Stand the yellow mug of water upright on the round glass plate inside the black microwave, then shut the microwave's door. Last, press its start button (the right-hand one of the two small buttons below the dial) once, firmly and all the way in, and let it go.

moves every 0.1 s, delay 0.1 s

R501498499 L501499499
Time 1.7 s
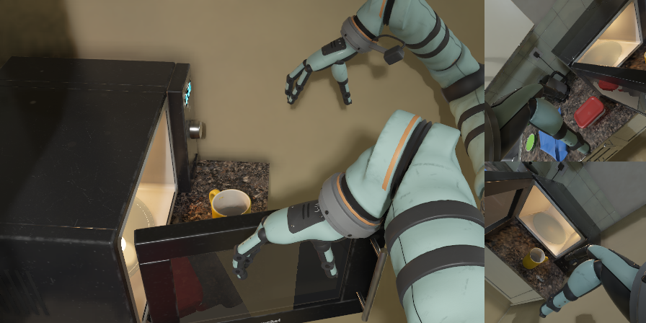C541 R533620431500600500400500508080t513490603i518589604m503590605e607625449 L510613333500600500600500492081t513510603i518411604m503410605e536574256

Rt500499500i500502500
Rt500493497i500508496m500505498
Rt499487493i500515491m500512493
Rt500483489i500521486m500515490
Rt499485488i500516488m500516488
Ri500511490m500511491
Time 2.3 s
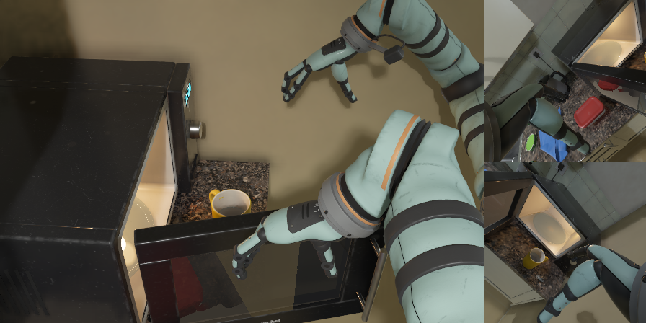C541 R533620431500600500400500508080t512478597i518600599m503599600e607625449 L510613333500600500600500492081t513510603i518411604m503410605e536574256

Ri500505494
Rt501498498i500502497
Rt501500500i500498501m500500501
R500500499499502501500t501505505i500491507m500494505
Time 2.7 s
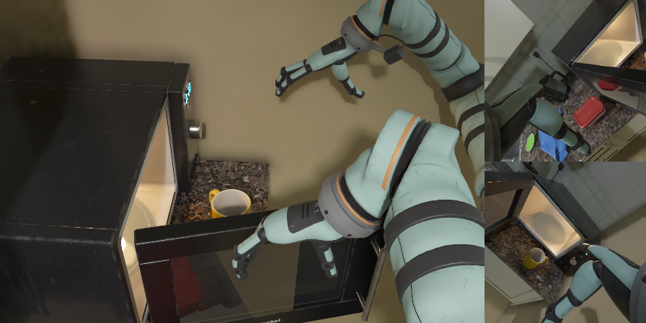C541 R533620431500600500400500508080t512469589i518611589m503610591e607625449 L510613333500600500600500492081t513510603i518411604m503410605e536574256

R497503499496504503500t501510508i500488509m500488509
R493507500494507505500i500497503m500497502
R489510501492509506500t500508505i500496502m500497501
R487511501490511507500t500496497i500497502m500498502
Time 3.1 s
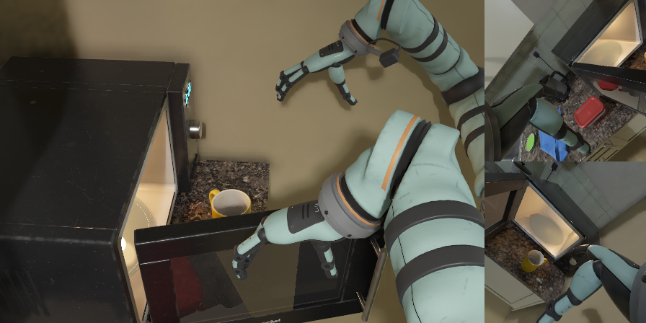C541 R530622431496600495401497515080t513476596i518601597m503602598e607628449 L510613333500600500600500492081t513510603i518411604m503410605e536574256

R487512501490512508500t500498499i500495503m500496503
R487512500490512508500t500499499i500497502m500496503
R487513499490513508500t500502502m500497502 L502498498
R488514499491513508500t500503502
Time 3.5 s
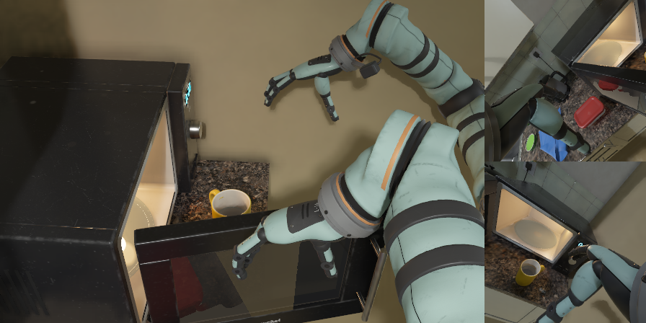C541 R524628431483597482406489533080t513476596i518598599m503600599e608635449 L510613333500600500600500492081t513510603i518411604m503410605e536574256

R488515499491513508500t500507504i500496502m500498501
R488516498491513507500t500518507i500487505m500492502
R489517497492513507500t500502501i500501500m500499500
R490518497492514508500t500497498m500502499
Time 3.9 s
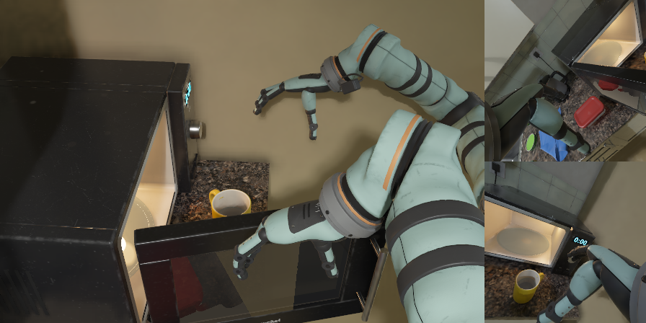C541 R517635431468591474416485553080t513484600i518594601m503596601e609642449 L510613333500600500600500492081t513510603i518411604m503410605e536574256

R490519496492514508500e501521497
R491519495493514508500e499521496
R492519495493513508500m500501500e499521495
R492519494493513508500t500499500e499522495
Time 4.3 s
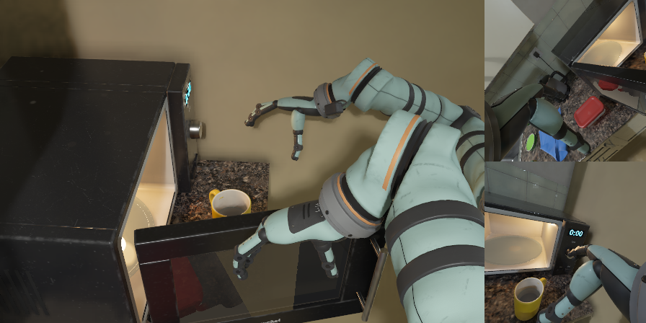C541 R512644430451583472431483571080t513482598i518598599m503598600e609651447 L510613333500600500600500492081t513510603i518411604m503410605e536574256

R493520494493513509500
R493519494493513509500
R494518493493513509500
R495517493493513509500
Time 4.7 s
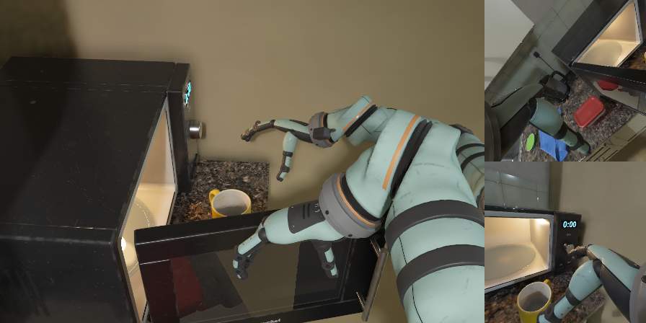C541 R507653428436572475449484585080t513481598i518598599m503599600e608661445 L510613333500600500600500492081t513510603i518411604m503410605e536574256

R496517493493513510500
R496516493493512510500
R497515492492512510500
R498513492493512510500
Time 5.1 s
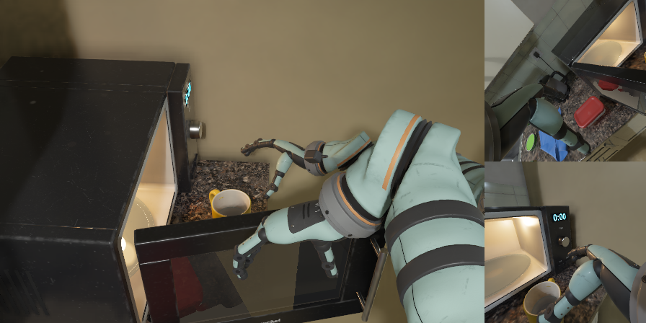C541 R504661426422559482469488594080t513481599i518598599m503598600e606674439 L510613333500600500600500492081t513510603i518411604m503410605e536574256

R499513492493512511500
R500512493493512511500
R501509493494511510500e495532467
R501507494495509508500e495529467
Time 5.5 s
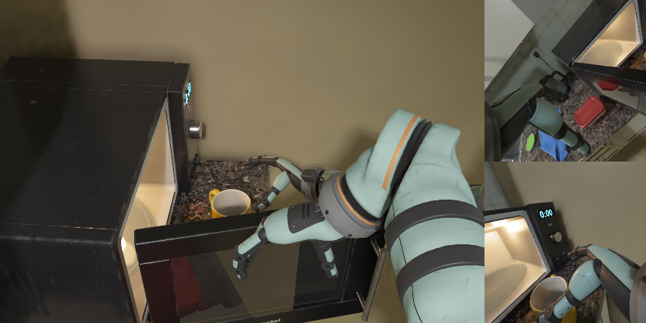C541 R503667423411544492488495599080t513481599i518598599m503598600e603688428 L510613333500600500600500492081t513510603i518411604m503410605e536574256

R501505495496507506500e496521474
R501502496498504504500e497512484
Re499504494
hold
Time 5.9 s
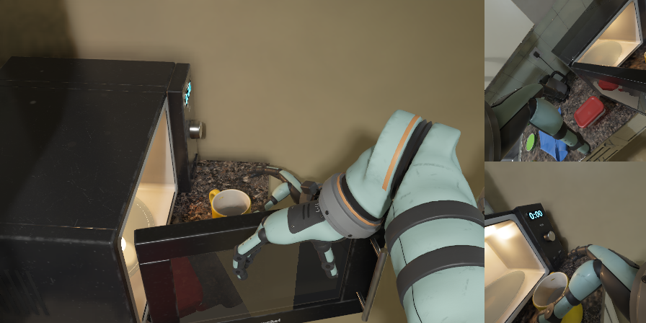C541 R503669422406535499499500600080t513481599i518598599m503598600e602697417 L510613333500600500600500492081t513510603i518411604m503410605e536574256

hold
hold
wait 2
R502497499
hold
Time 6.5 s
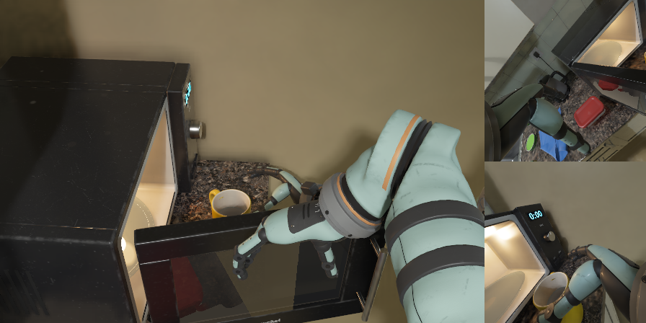C541 R503669422406535499499500600080t513481599i518598599m503598600e602697416 L510613333500600500600500492081t513510603i518411604m503410605e536574256

hold
R500499499
R496505498e497505492
R491512498e496509486
R486518498e496506489
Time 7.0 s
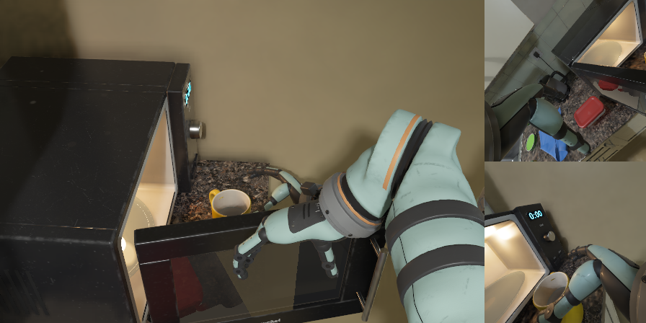C541 R502670422406535499499500600080t513481599i518598599m503598600e602698415 L510613333500600500600500492081t513510603i518411604m503410605e536574256

R485521498500501500500e496502495
R487520499e497501496
R490517499e498504492
R493513499e498506490
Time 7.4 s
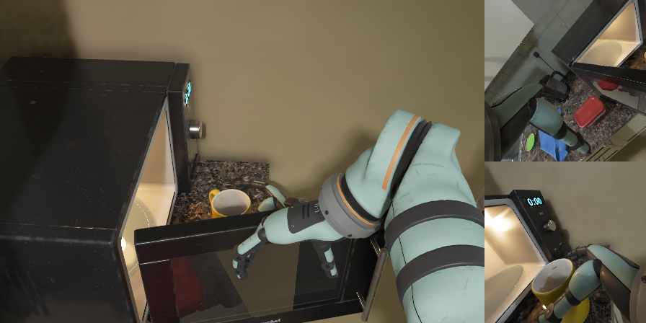C541 R496679422406535500500500600080t513481599i518598599m503598600e600700412 L510613333500600500600500492081t513510603i518411604m503410605e536574256

R495510498e499506491
R498505498e499503494
Re500501498
hold
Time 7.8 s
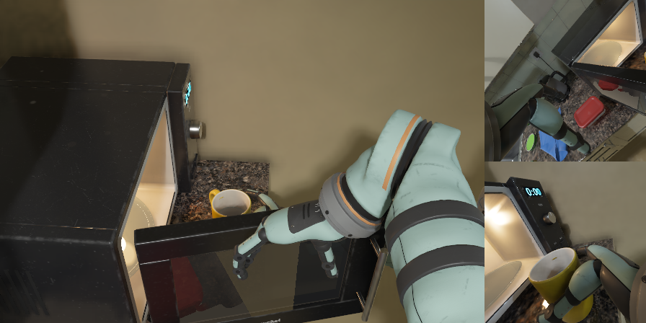C541 R493684421406535500500500600080t513481599i518598599m503598600e600702408 L510613333500600500600500492081t513510603i518411604m503410605e536574256

hold
Rt500502501i500496502m500497501
Rt500505503i500493504m500495503
hold
Ri500494503m500496503
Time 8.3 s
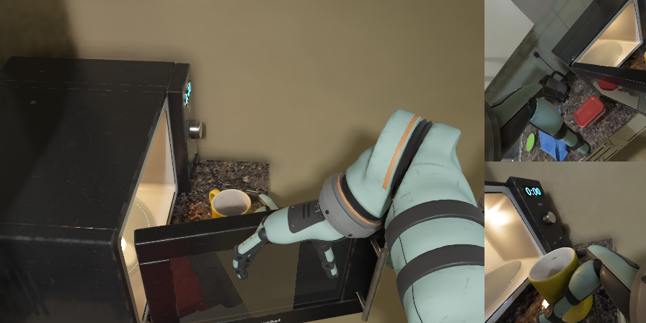C541 R493685421406535500500500600080t513482599i518595601m503596601e600702408 L510613333500600500600500492081t513510603i518411604m503410605e536574256

Rt500502501i500494503m500495503
Rt500505502m500495502
Rm500495501
Rt500504502i500497501m500495501
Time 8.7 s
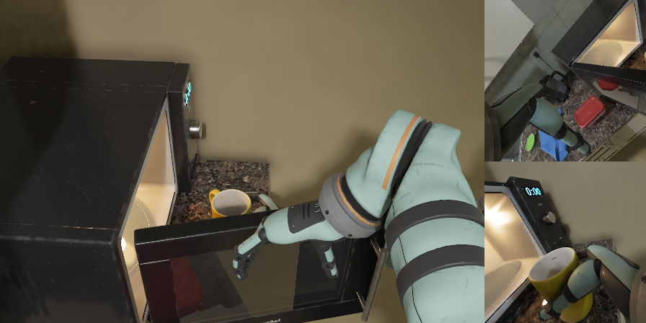C541 R493685421406535500500500600080t513487602i518588605m503591605e600702408 L510613333500600500600500492081t513510603i518411604m503410605e536574256

Rt500503501i500498500m500494500
Rt500503501m500495500
Rt500499500m500495500
Rm500495500
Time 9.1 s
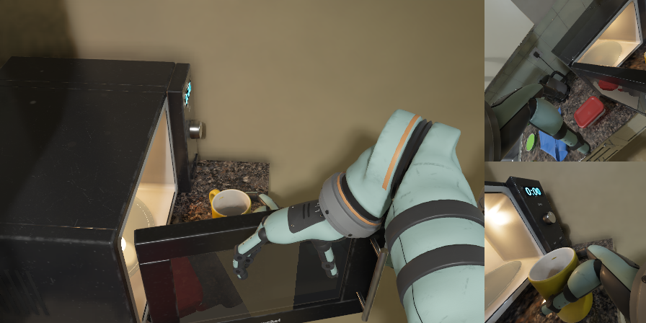C541 R493685421406535500500500600080t513491604i518586605m503584605e600702408 L510613333500600500600500492081t513510603i518411604m503410605e536574256

Rm500495500
Rt500511503i500493502m500498500
Rt501529503i500482502m500493500
Rt502546500i499472501m500486499
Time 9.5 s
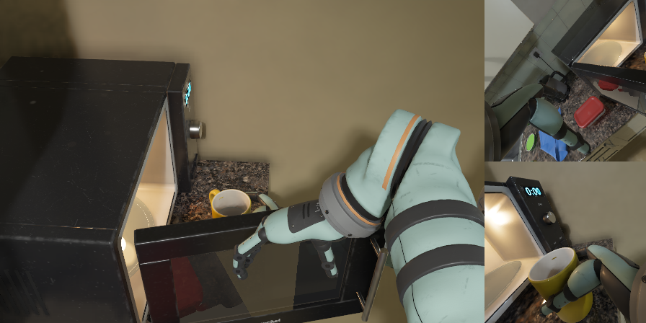C541 R493685421406535500500500600078t512491604i518583605m503581605e600702408 L510613333500600500600500492081t513510603i518411604m503410605e536574256

R500497499t502549497i499469500m500482499
R500491500500500501500i499470499m500482498
R501483499500500503500t503545496
R501476497500500504500m501481498
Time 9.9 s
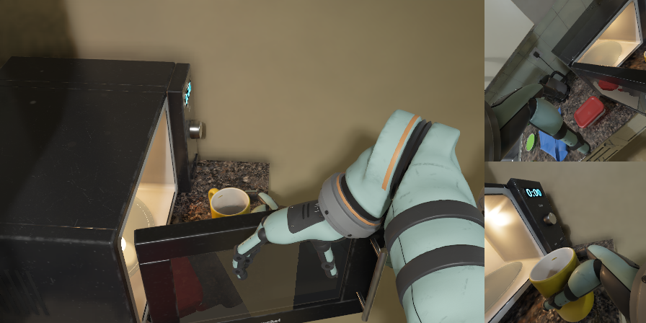C541 R493683422406534500500500600072t511497605i517581605m503581605e599702408 L510613333500600500600500492081t513510603i518411604m503410605e536574256

R500472494500500503500
R497471491500500502500e481498498
R495473489e478498498
R496478490
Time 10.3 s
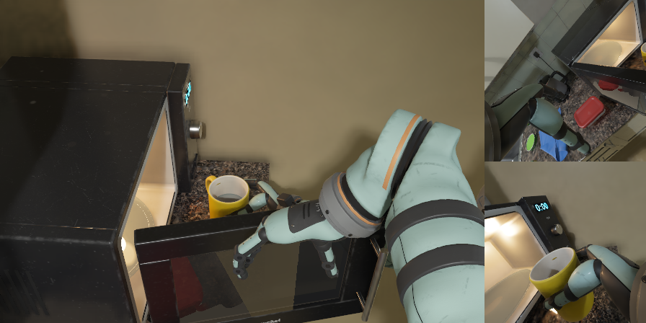C541 R492672419405530500500501600071t511497605i517581605m503581605e594702407 L510612333500600500600500492081t513510603i518411604m503410605e536573256

R498484492
R499490495
R501494498
hold
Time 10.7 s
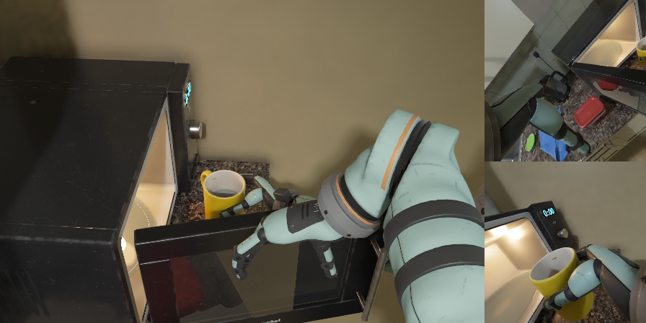C541 R490667417405530500500501600071t511497605i517581605m503581605e587702405 L510613333500600500600500492081t513510603i518411604m503410605e536574256

hold
R492498499501497501500
R482498499501493501500
R474497498500490500500t505543496i500469499e487488517
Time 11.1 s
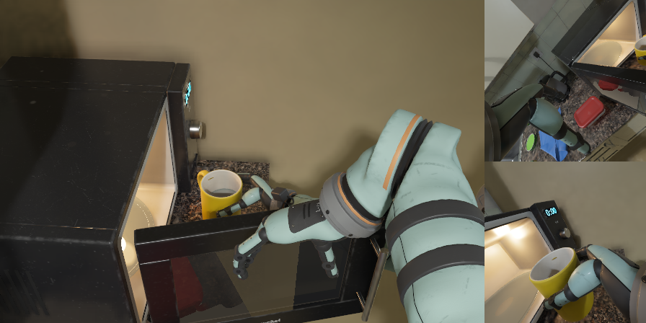C541 R487667417405530497496500600071t511497605i517581605m503581605e587702406 L510613333500600500600500492081t513510603i518411604m503410605e536574256

R468497498500488500500e483484520
R463497498500488500500e480482519
R460497497500488500500e477481516
R460496495500490500500e474481510
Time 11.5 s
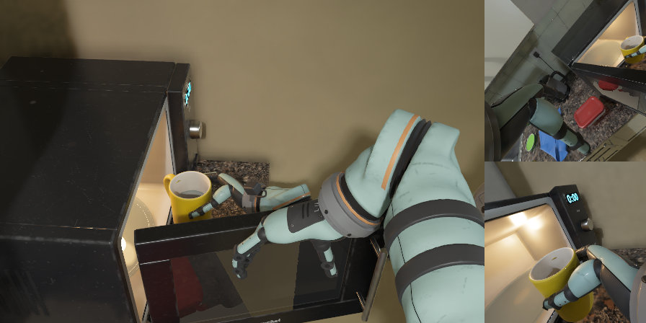C541 R472667416407530480480500598071t512497605i517581605m503581605e580695413 L510613333500600500600500492081t513510603i518411604m503410605e536574256

R460496493500493501500e471483504
R460496492500495501500
R460497491500496500500
R460496490500496500500
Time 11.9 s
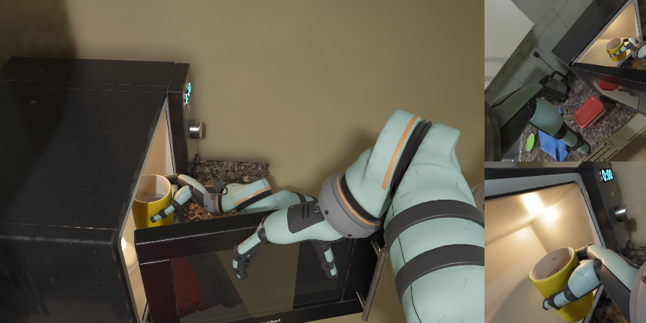C541 R453667414409530471470501595071t512497605i517581605m503581605e567688416 L510613333500600500600500492081t513510603i518411604m503410605e536574256

R461496490500497500500e468480490
R461496490500497500500e468478489
R462496491500497501500e468477487
R465498492501497501500e471478486
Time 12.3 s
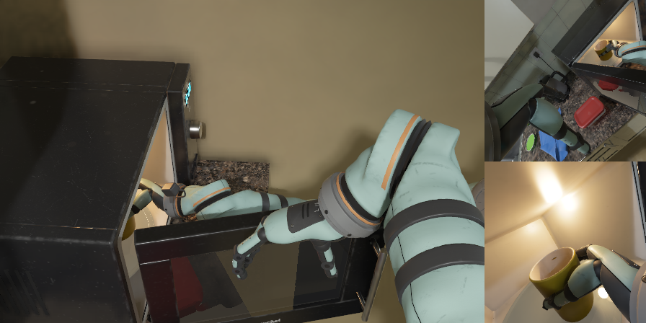C541 R435667410411530466465501594071t512497605i517581605m503581605e553680411 L510613333500600500600500492081t513510603i518411604m503410605e536573256

R470499493e474479486
R480502494500499500500
R489504495
R496505497t503542497m500481499
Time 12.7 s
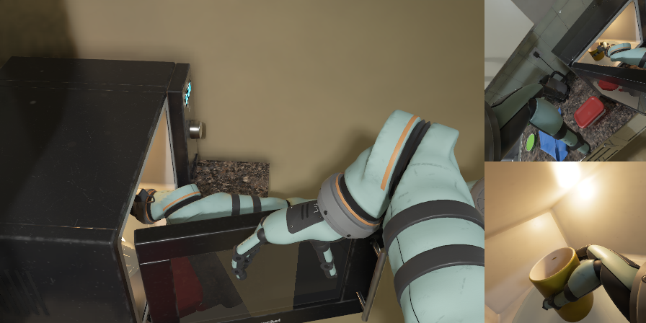C541 R422669408412530464462500593071t512497605i517581605m503581605e543672406 L510613333500600500600500492081t513510603i518411604m503410605e536573256

R500505498
hold
hold
hold
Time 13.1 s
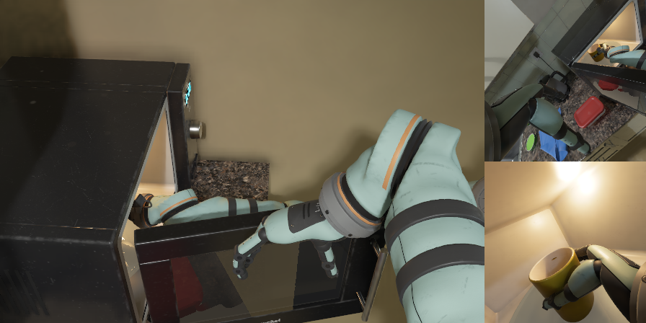C541 R421671408412530464462500593071t512497605i517581605m503581605e542672405 L510613333500600500600500492081t513510603i518411604m503410605e536573256

R502499499t502532500i500477501m501486500 L500500500502500501500t500498501i500502501m500503500
R502499499t500511501i500492501m500495500 L500501501503501502500t500495501i500505501m500505500
Rt500499500i500501500m500501500 L500503502504502504500m500505500
Ri499501500 L500504503505502505500t500495500i500505500m500505500
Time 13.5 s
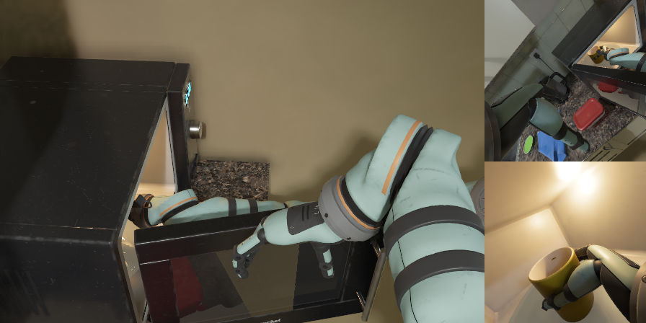C541 R421672408412530464462500593073t513496605i518582605m503581606e542672405 L510613334498600503600502491080t513507604i518415605m503414605e535574256

Rt500499500i499502500m500502500 L499505504507502505500t500494500i500505500m500505500
R503498500t500499500i499501500m500502500 L498505505508502505500t500495500i500505500m500505500
R511498503t500496499i500504499m500507500 L498506505508502506500t500494500i500505500m500505500
R521497507t500489495i501511496m500512497 L499507505508503506500t500494500i500505500m500505500
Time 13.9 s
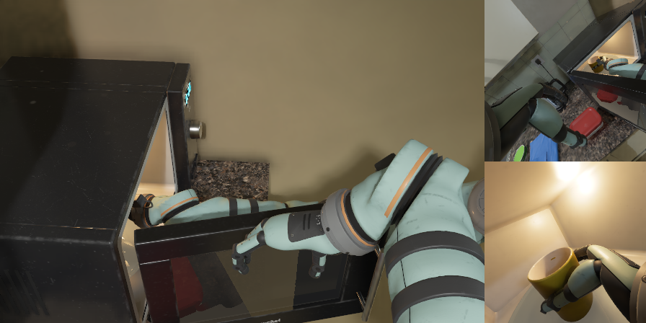C541 R422672408412530464462500593079t513493604i517585605m503584606e542672405 L508616337491599513599511488068t513501604i518421605m504420605e533577253

R529496511499500500500t500488494i501513494m500513495 L500507506508503506500t500494500i500505500m500505500
R534495513498501500500t500492496i501509496 L499507506508502507500t500494500i500505500m500505500
R539496514495503499500e529515519 L499508506509502507500t500494500i500505500m500505500
R543496515492505499500 L500508506509503506500t500495500i500505500m500505500
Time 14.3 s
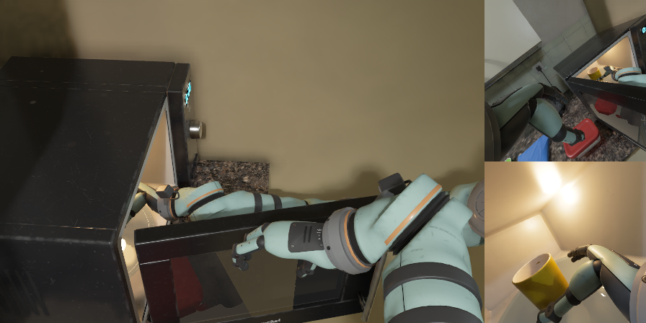C541 R435671413411529465464503593080t513482599i518597600m503597601e552679411 L507620340482595526597522487055t513494604i518427605m504426605e530581251

R547496515490506498500 L500508505508503506500t500495500i500505500m500505500
R550496515488508497500 L500508505508502507500t500495500i500505500m500505500
R552496516486509497500e532517505 L501509506508502506500i500505500m500505500
R552496517486509498500e532514505 L502510506508503506500t500496500i500505500m500505500
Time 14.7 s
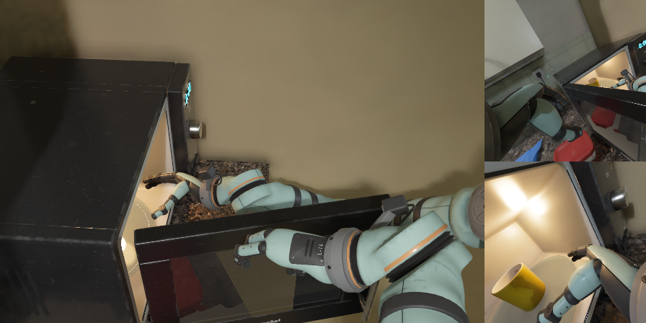C541 R456670420409527470474520595080t513482599i518598600m503598601e566687416 L507624344474589538593533486043t513488604i518433605m504432605e526585250

R550497520486509498500e530513502 L503510506508503507500t500496500i500505500m500505500
R548500523485509497500e528512501 L503510506509502507500t500496500i500505500m500505500
R543504529484510497500e526509502 L504510507509502506500t500496500i500505500m500505500
R538506534484510498500e525506503 L504510507508503506500t500496500i500505500m500505500
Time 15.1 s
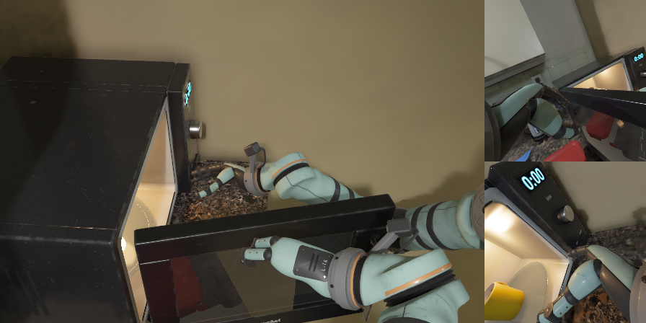C541 R478670430406524477488541590080t513482599i518598600m503598601e581693417 L507629348468580550589543488033t513484604i518439605m504438605e523591251

R535508537484510499500e524503503 L504510506507503506500t500496500i500505500m500505500
R534509538485510499500 L504510505507502505500t500496500i500505500m500505500
R532508537485509499500 L504508504506502504500t500496500i500505500m500505500e491521504
R529507533486508499500 L503506503505502504500t500496500i500505500m500505500e491523503
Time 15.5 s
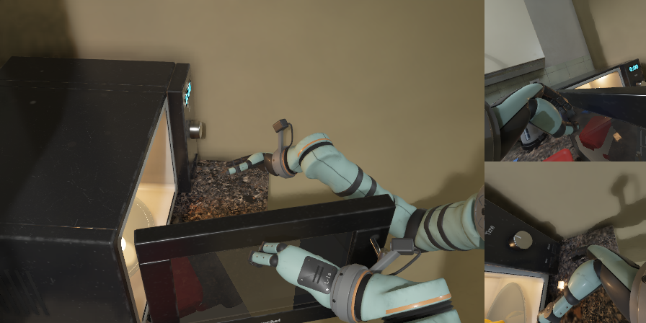C541 R493674446403521485501562579080t513482599i518598600m503598601e592695418 L509633351464572560585551489023t513479604i518445605m504444605e519598254

R522506525490506500500 L502504502504501503500t500496500i500505500m500505500e493520504
R515503517494504500500 L502502501503500502500t500496500i500505500m500505500e495514503
R508500508497502500500 L502501500502500501500t500496500i500505500m500505500e497510502
R503498501499501500500 Lt499495500i500506500m500505500
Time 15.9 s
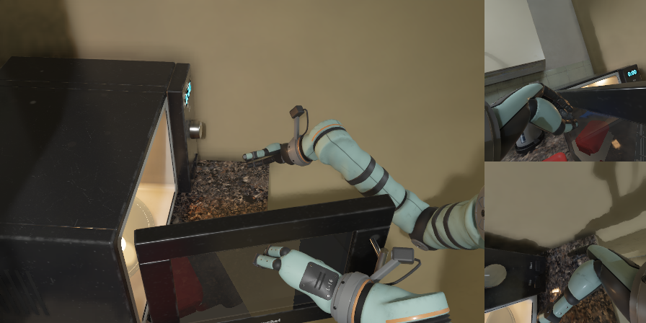C541 R502677457402519490507572569080t513482599i518598600m503598601e598695420 L509635353462567564583555491012t513475605i518451606m504450605e516606255

Lt499495500i500506500m500505500
Lt500495500i500506500m500505500
Lt500495500m500505500
Lt500495500
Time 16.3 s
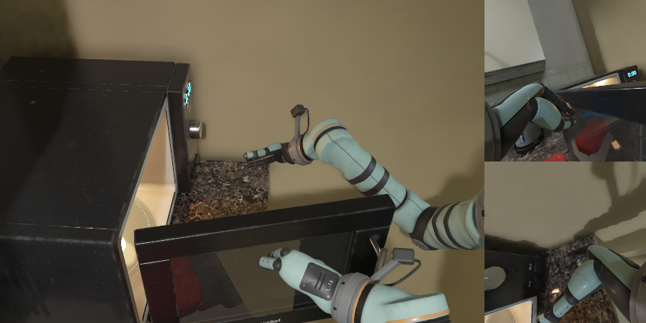C541 R502677457402519490507572569080t513482599i518598600m503598601e598695420 L509635353463567564583555491001t513470605i518457606m504455606e516607255

L502498498t500495500
R501498499 L502497498t500496499i500502499m500502499
L502497498t501491497i500505498m500503498
Lt501496498i500502499m500501499
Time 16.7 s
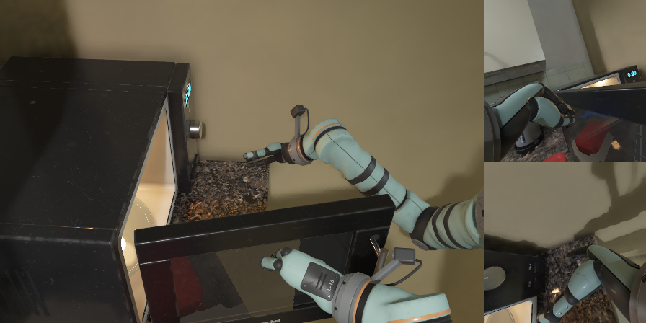C541 R502677457402519490507572569080t513482599i518598600m503598601e598695420 L509635352463567564583555491000t512467605i518460605m504459605e516606255

Lt501495499
Lt501496499
Lt501495499m500501500
Rt513508503i500504498m500502500
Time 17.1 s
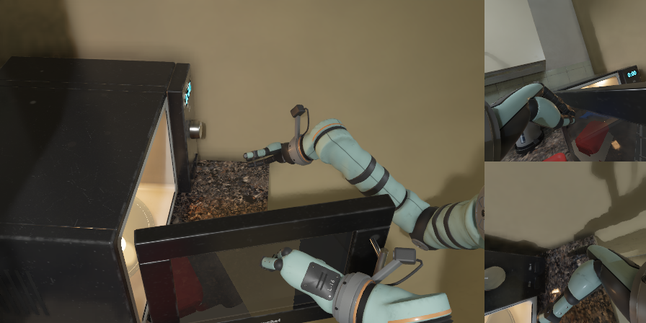C541 R502677457402519490507572569080t513482599i518598600m503598601e598695420 L509635352463567564583555491000t512467605i518461605m504459605e516606255

Rt540533501i501508495m500507499 Lt501496498
Rt552560488i503517487m501521493 Li500499500
Rt537580470i504519484m501526488
Rt498580461m501520488 Li500499500
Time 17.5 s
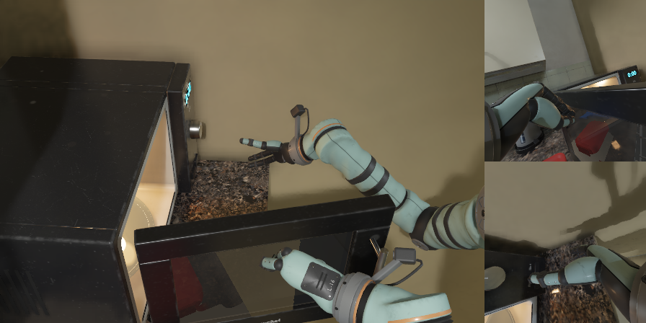C541 R502677457402519490507572569078t559520597i520609592m503612598e598695420 L509635352462567564583555491000t512467604i518460605m504459605e516606255

Rt482553472i502508492
Rt483523488i501502497m500505495
Rt492502502i497492508m499497503
Rt496489509i492467523m499464518
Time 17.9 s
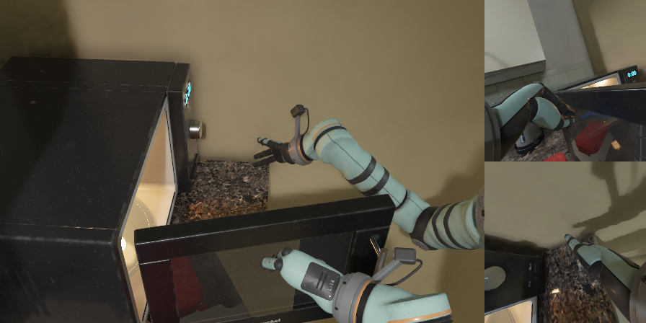C541 R502677457402519490507572569027t552584564i522620582m504628587e598695420 L509635352462567564583555491000t512468604i518460605m504460605e516606255

Rt489477511i492440525m500424507
Rt479467506i496432515m502419476
Rt473464496i499449502m502445458
Rt478473493
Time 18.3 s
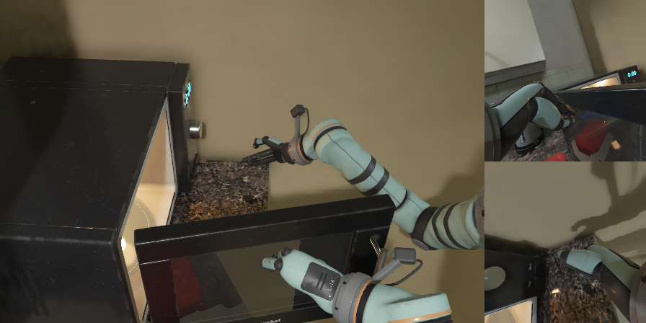C541 R502677457402519490507572569000t536559575i514558608m504546586e598695420 L509635352462567564583555491000t512468604i518460605m504460605e516606255

Rt488485495
Rt495494499i500495499
Rt497497499i501496499 L501499500
Rt498499499i500499500 L500499505e497509505
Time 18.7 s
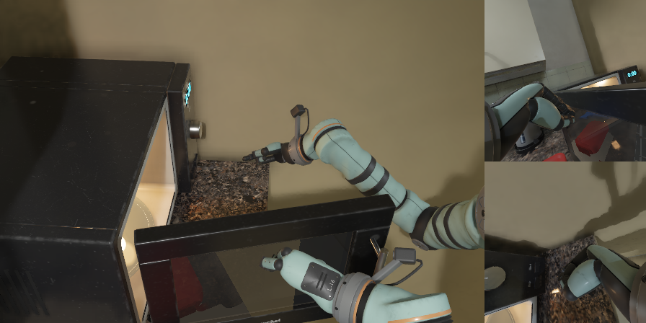C541 R502677457402519490507572569000t520539569i514541605m505536563e598695420 L509635352462567564583555491000t512467604i518460605m504460605e516606255

Rt499499499 L498499511e494518508
Rt499499499 L497499515500501501500i501499500e494523512
L497499517500501502500e496521516
L496499521499501504500t500496499e498513519
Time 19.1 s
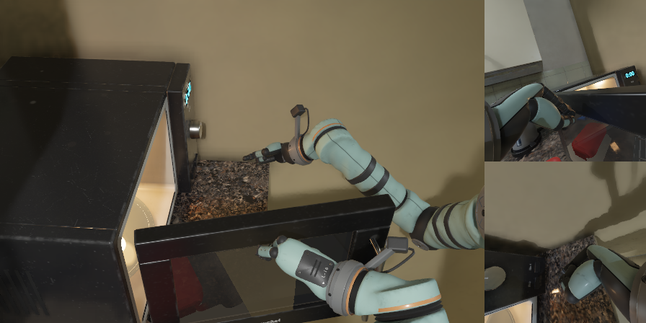C541 R502677457402519490507572569000t518537568i514540605m505536563e598695420 L508635358462567564583555490000t512467604i518460605m504460605e514612259

L496499525499502507500i500499500e501505523
L494500528499502509500e502502523
L492499528498502510500e503500522
L490498527498503510500e504499521
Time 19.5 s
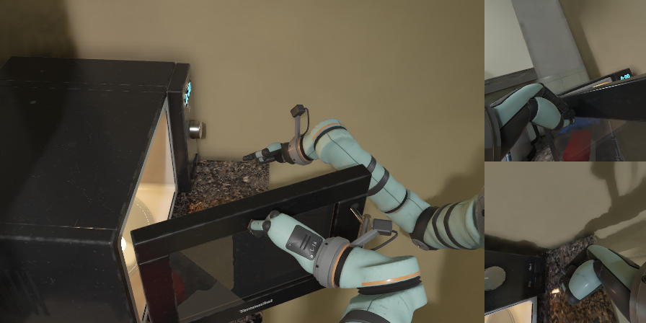C541 R502677457402519490507572569000t518537567i514540605m505536563e598695420 L505635370457564563576564487000t511467604i518461604m504460605e515616268

L487498526498503510500e505498521
L485498525498502510500e506496521
L484499524497502509500
L482498522497502510500
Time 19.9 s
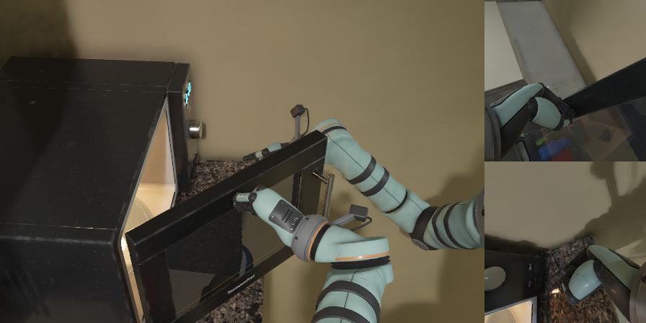C541 R502677457402519490507572569000t518537567i514540605m505536563e598695420 L499635382450560563566573482000t511467604i518461604m504460605e517615278

L479498520497501510500t501497499
L478498519496501510500
L477498517496502510500e508497518
L477498514496502509500e508497518
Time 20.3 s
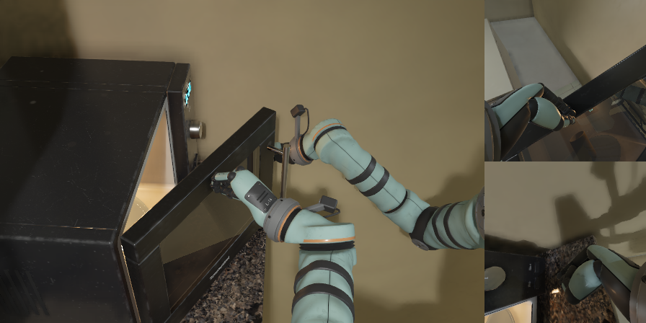C541 R502677457402519490507572569000t518537567i514540605m505536563e598695420 L489635392443556560554581477000t511468604i518461604m504460605e520615286

L477498512496501509500e507502515
L478498509496501508500e506504514
R500498500 L480498507496501507500e506503513
R493501502502502499500 L482497505497500507500e507502512
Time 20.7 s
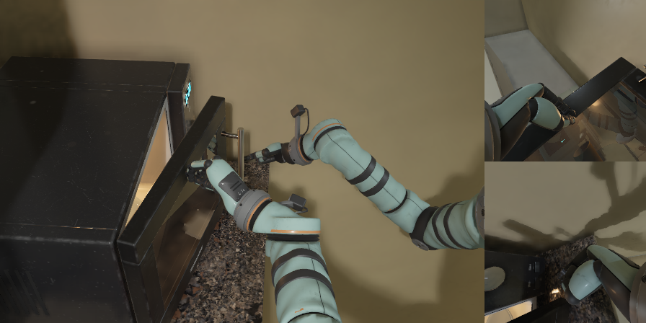C541 R502677457402519490507572569000t518537567i514540605m505536563e598695420 L479635398437552558543585470000t511468604i518461604m504460605e523615292

R486506505504504498500 L484498503497500506500
R478509509506506497500e471503489 L486498502498500505500
R472512512507508496500e463504485 L489499501498500504500
R470512512507508496500e461502483 L492499500498500503500
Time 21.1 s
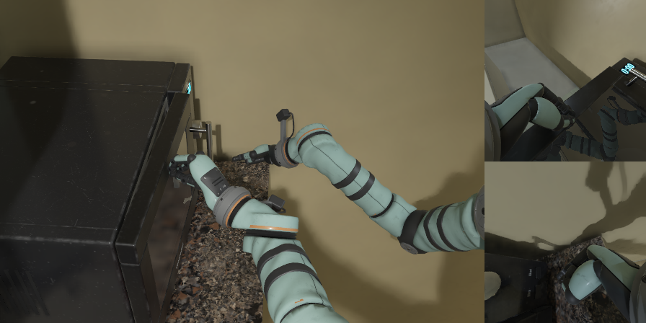C541 R494681461403523498515567572000t518537567i514540605m505536563e591695418 L471635400433549556536587467000t511468604i518461604m504460605e525616297

R474511511506508496500e466499486 L495497498499500502500
R480508508505506497500 L503496491
R487505505504504498500 L511496481
R494501501502503499500 L520494471
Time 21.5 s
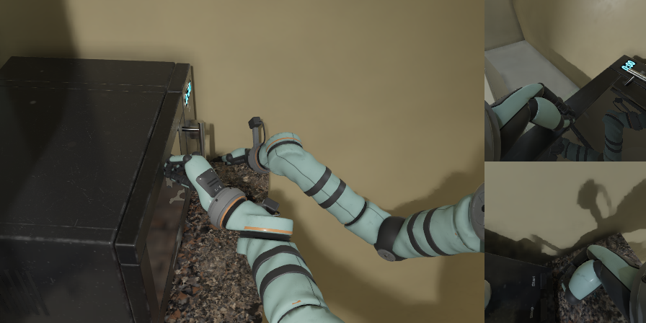C541 R483687466404528509525560576000t518537567i514540605m505536563e578695413 L471635398432548555534588465000t511468604i518461604m504460605e525616296

R499498499 L527492464e487484463
L530492460e489485463
L531492460e491488462
L529493462e494489466
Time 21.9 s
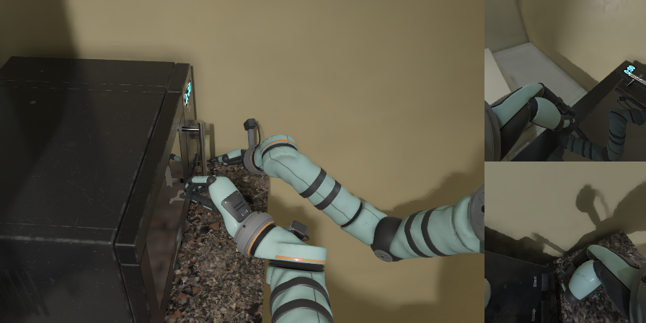C541 R482687466405528511527560576000t518537567i514540605m505536563e576695413 L481632382432548555533588466000t511468604i518461604m504460605e519610281

L525494466
L520494474
L514496482
L507498491
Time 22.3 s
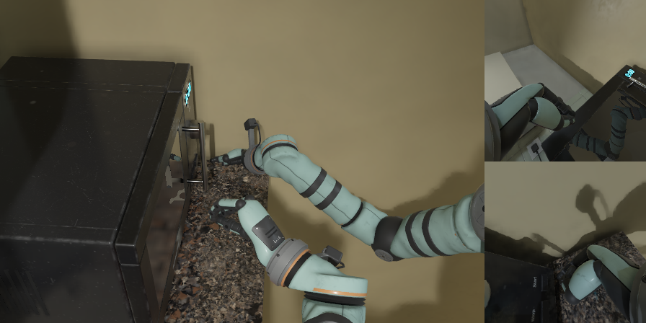C541 R482687467405529511527560576000t518537567i514540605m505536563e576694413 L491630370432548555534588466000t511468604i518461604m504460605e517606268

L503498496
hold
hold
R494498499
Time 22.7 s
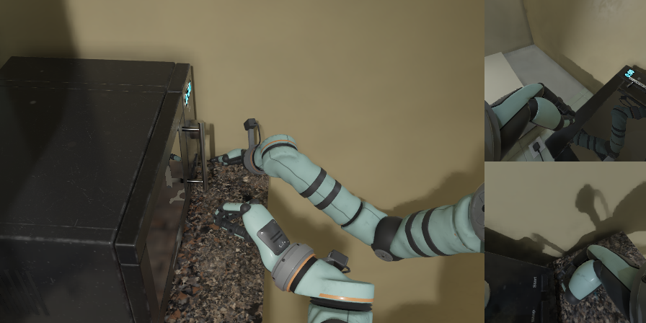C541 R482687467405529511527560576000t518537567i514540605m505536563e576694413 L492630368432548555534588466000t511468604i518461604m504460605e517606266

R488498499501500500500
R488497499
R490497499
R492497500
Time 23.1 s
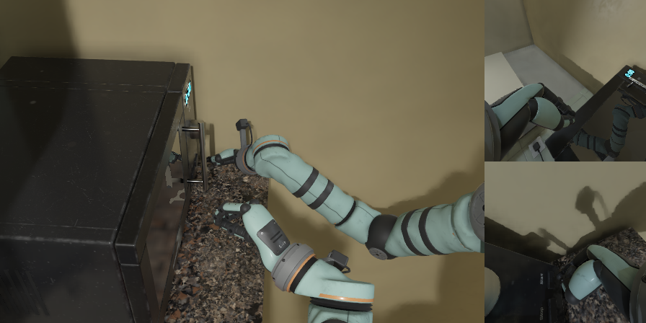C541 R477687467405529511527559576000t518537567i514540605m505536563e573693413 L491630368432548555534588466000t511468604i518461604m504460605e517606266

R493497500
R494498499
R495498499
hold
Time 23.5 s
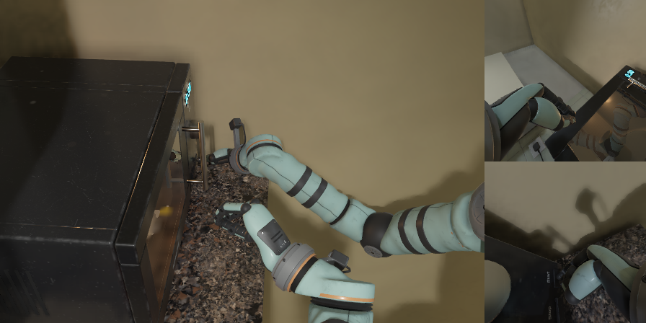C541 R475687467405529512527559576000t518537567i514540605m505536563e570691413 L492630368432548555534588466000t511468604i518461604m504460605e517606266

hold
R497498499i500499500
hold
L500499499
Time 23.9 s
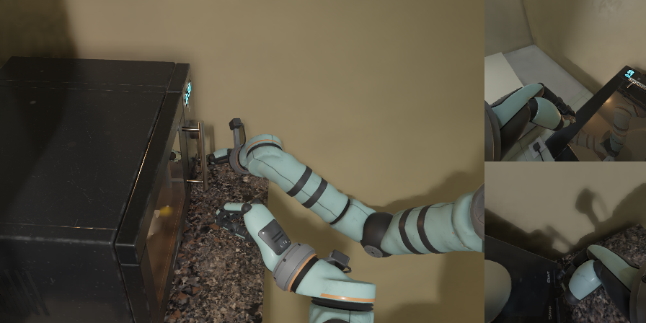C541 R475687467405529512527559576000t518537567i514541605m505536563e570691413 L492630368432548555534588466000t511468604i518461604m504460605e517606266

R502498499
R510498498
R521497496e517508501
R531493494e521511498
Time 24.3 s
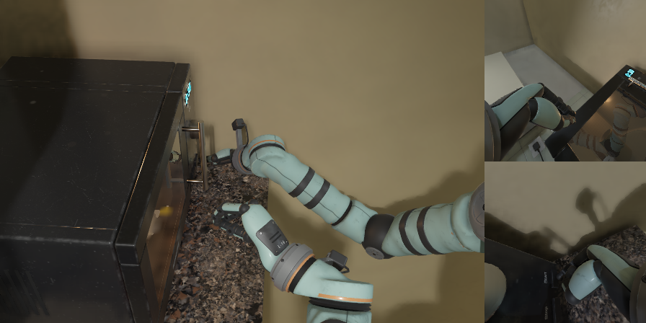C541 R477687467405529512527559576000t518537567i514540605m505536563e571692413 L491630368432548555534588466000t511468604i518461604m504460605e517606266

R536488492e515514487
R536486490e512514484
R533486489
R531486490
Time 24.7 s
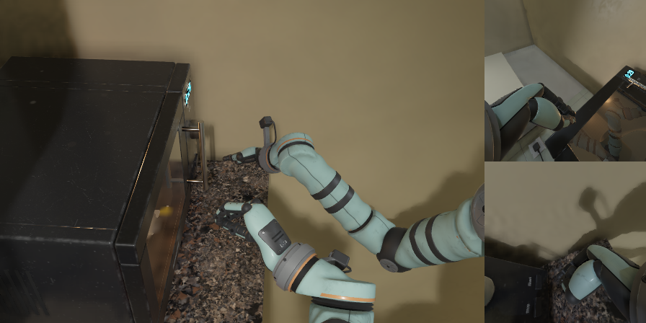C541 R492683463405528512527559576000t518537567i514540605m505536563e579698408 L492630368432548555534588466000t511468604i518461604m504460605e517606266

R526487491
R519490493
R512493496
R506496498
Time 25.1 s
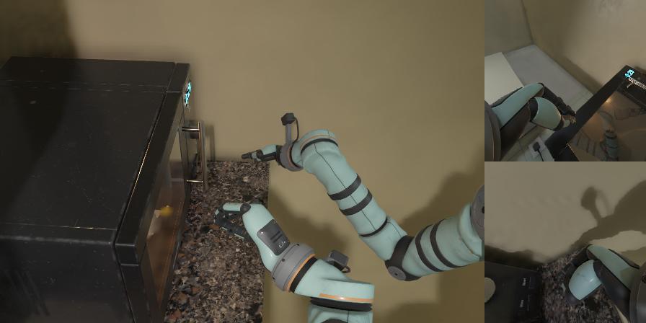C541 R502679460405528512527559576000t518537567i514540605m505536563e583701405 L492630368432548555534588466000t511468604i518461604m504460605e517606266

hold
hold
hold
hold
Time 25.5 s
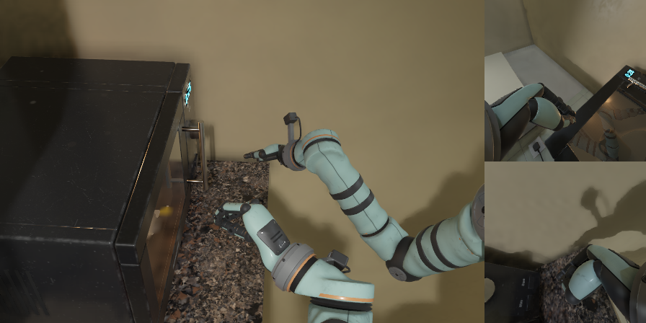C541 R502678460405529512527559576000t518537567i514540605m505536563e584701405 L492630368432548555534588466000t511468604i518461604m504460605e517606266

hold
hold
hold
hold
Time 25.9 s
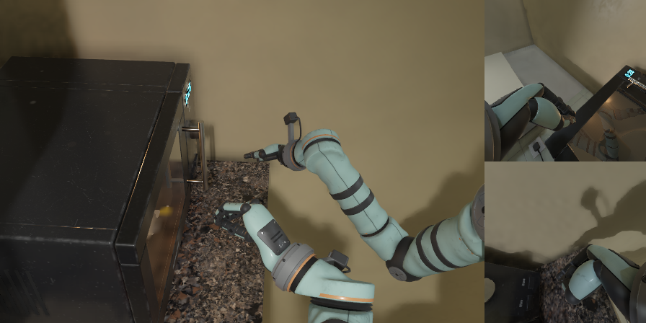C541 R502678460405529512527559576000t518537567i514540605m505536563e584701405 L492630368432548555534588466000t511468604i518461604m504460605e517606266

hold
hold
hold
hold
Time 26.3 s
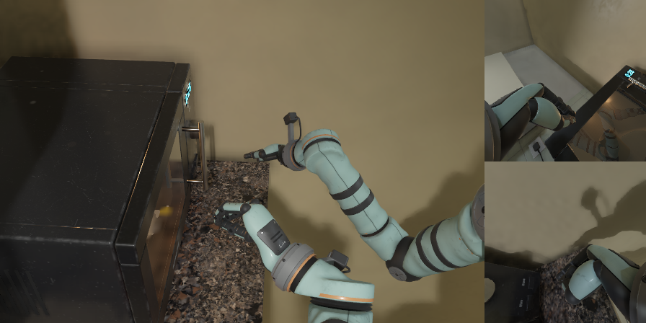C541 R502678460405529512527559576000t518537567i514540605m505536563e584701405 L492630368432548555534588466000t511468604i518461604m504460605e517606266

hold
hold
hold
hold
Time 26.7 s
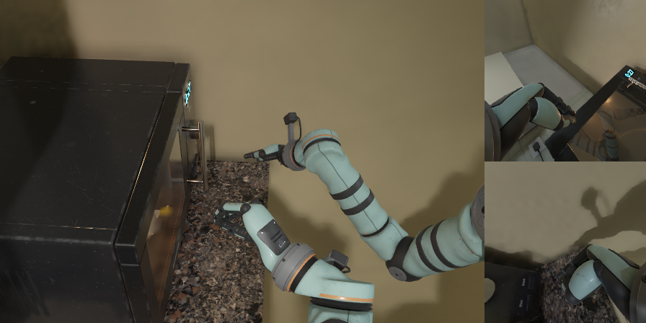C541 R502678460405529512527559576000t518537567i514540605m505536563e584701405 L492630368432548555534588466000t511468604i518461604m504460605e517606266

hold
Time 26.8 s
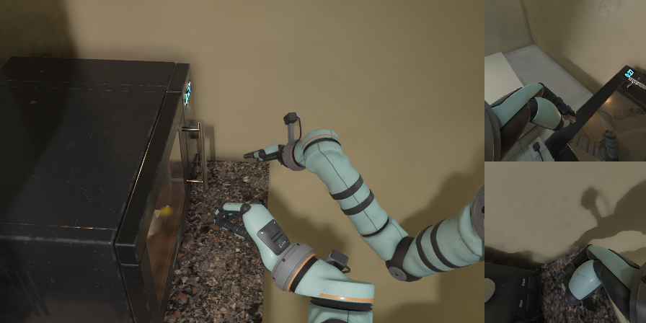C541 R502678460405529512527559576000t518537567i514540605m505536563e584701405 L492630368432548555534588466000t511468604i518461604m504460605e517606266

hold
hold
hold
hold
hold
hold
hold
hold
hold
Li501498500
hold
hold
Li500498500
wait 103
Lt501496499
done
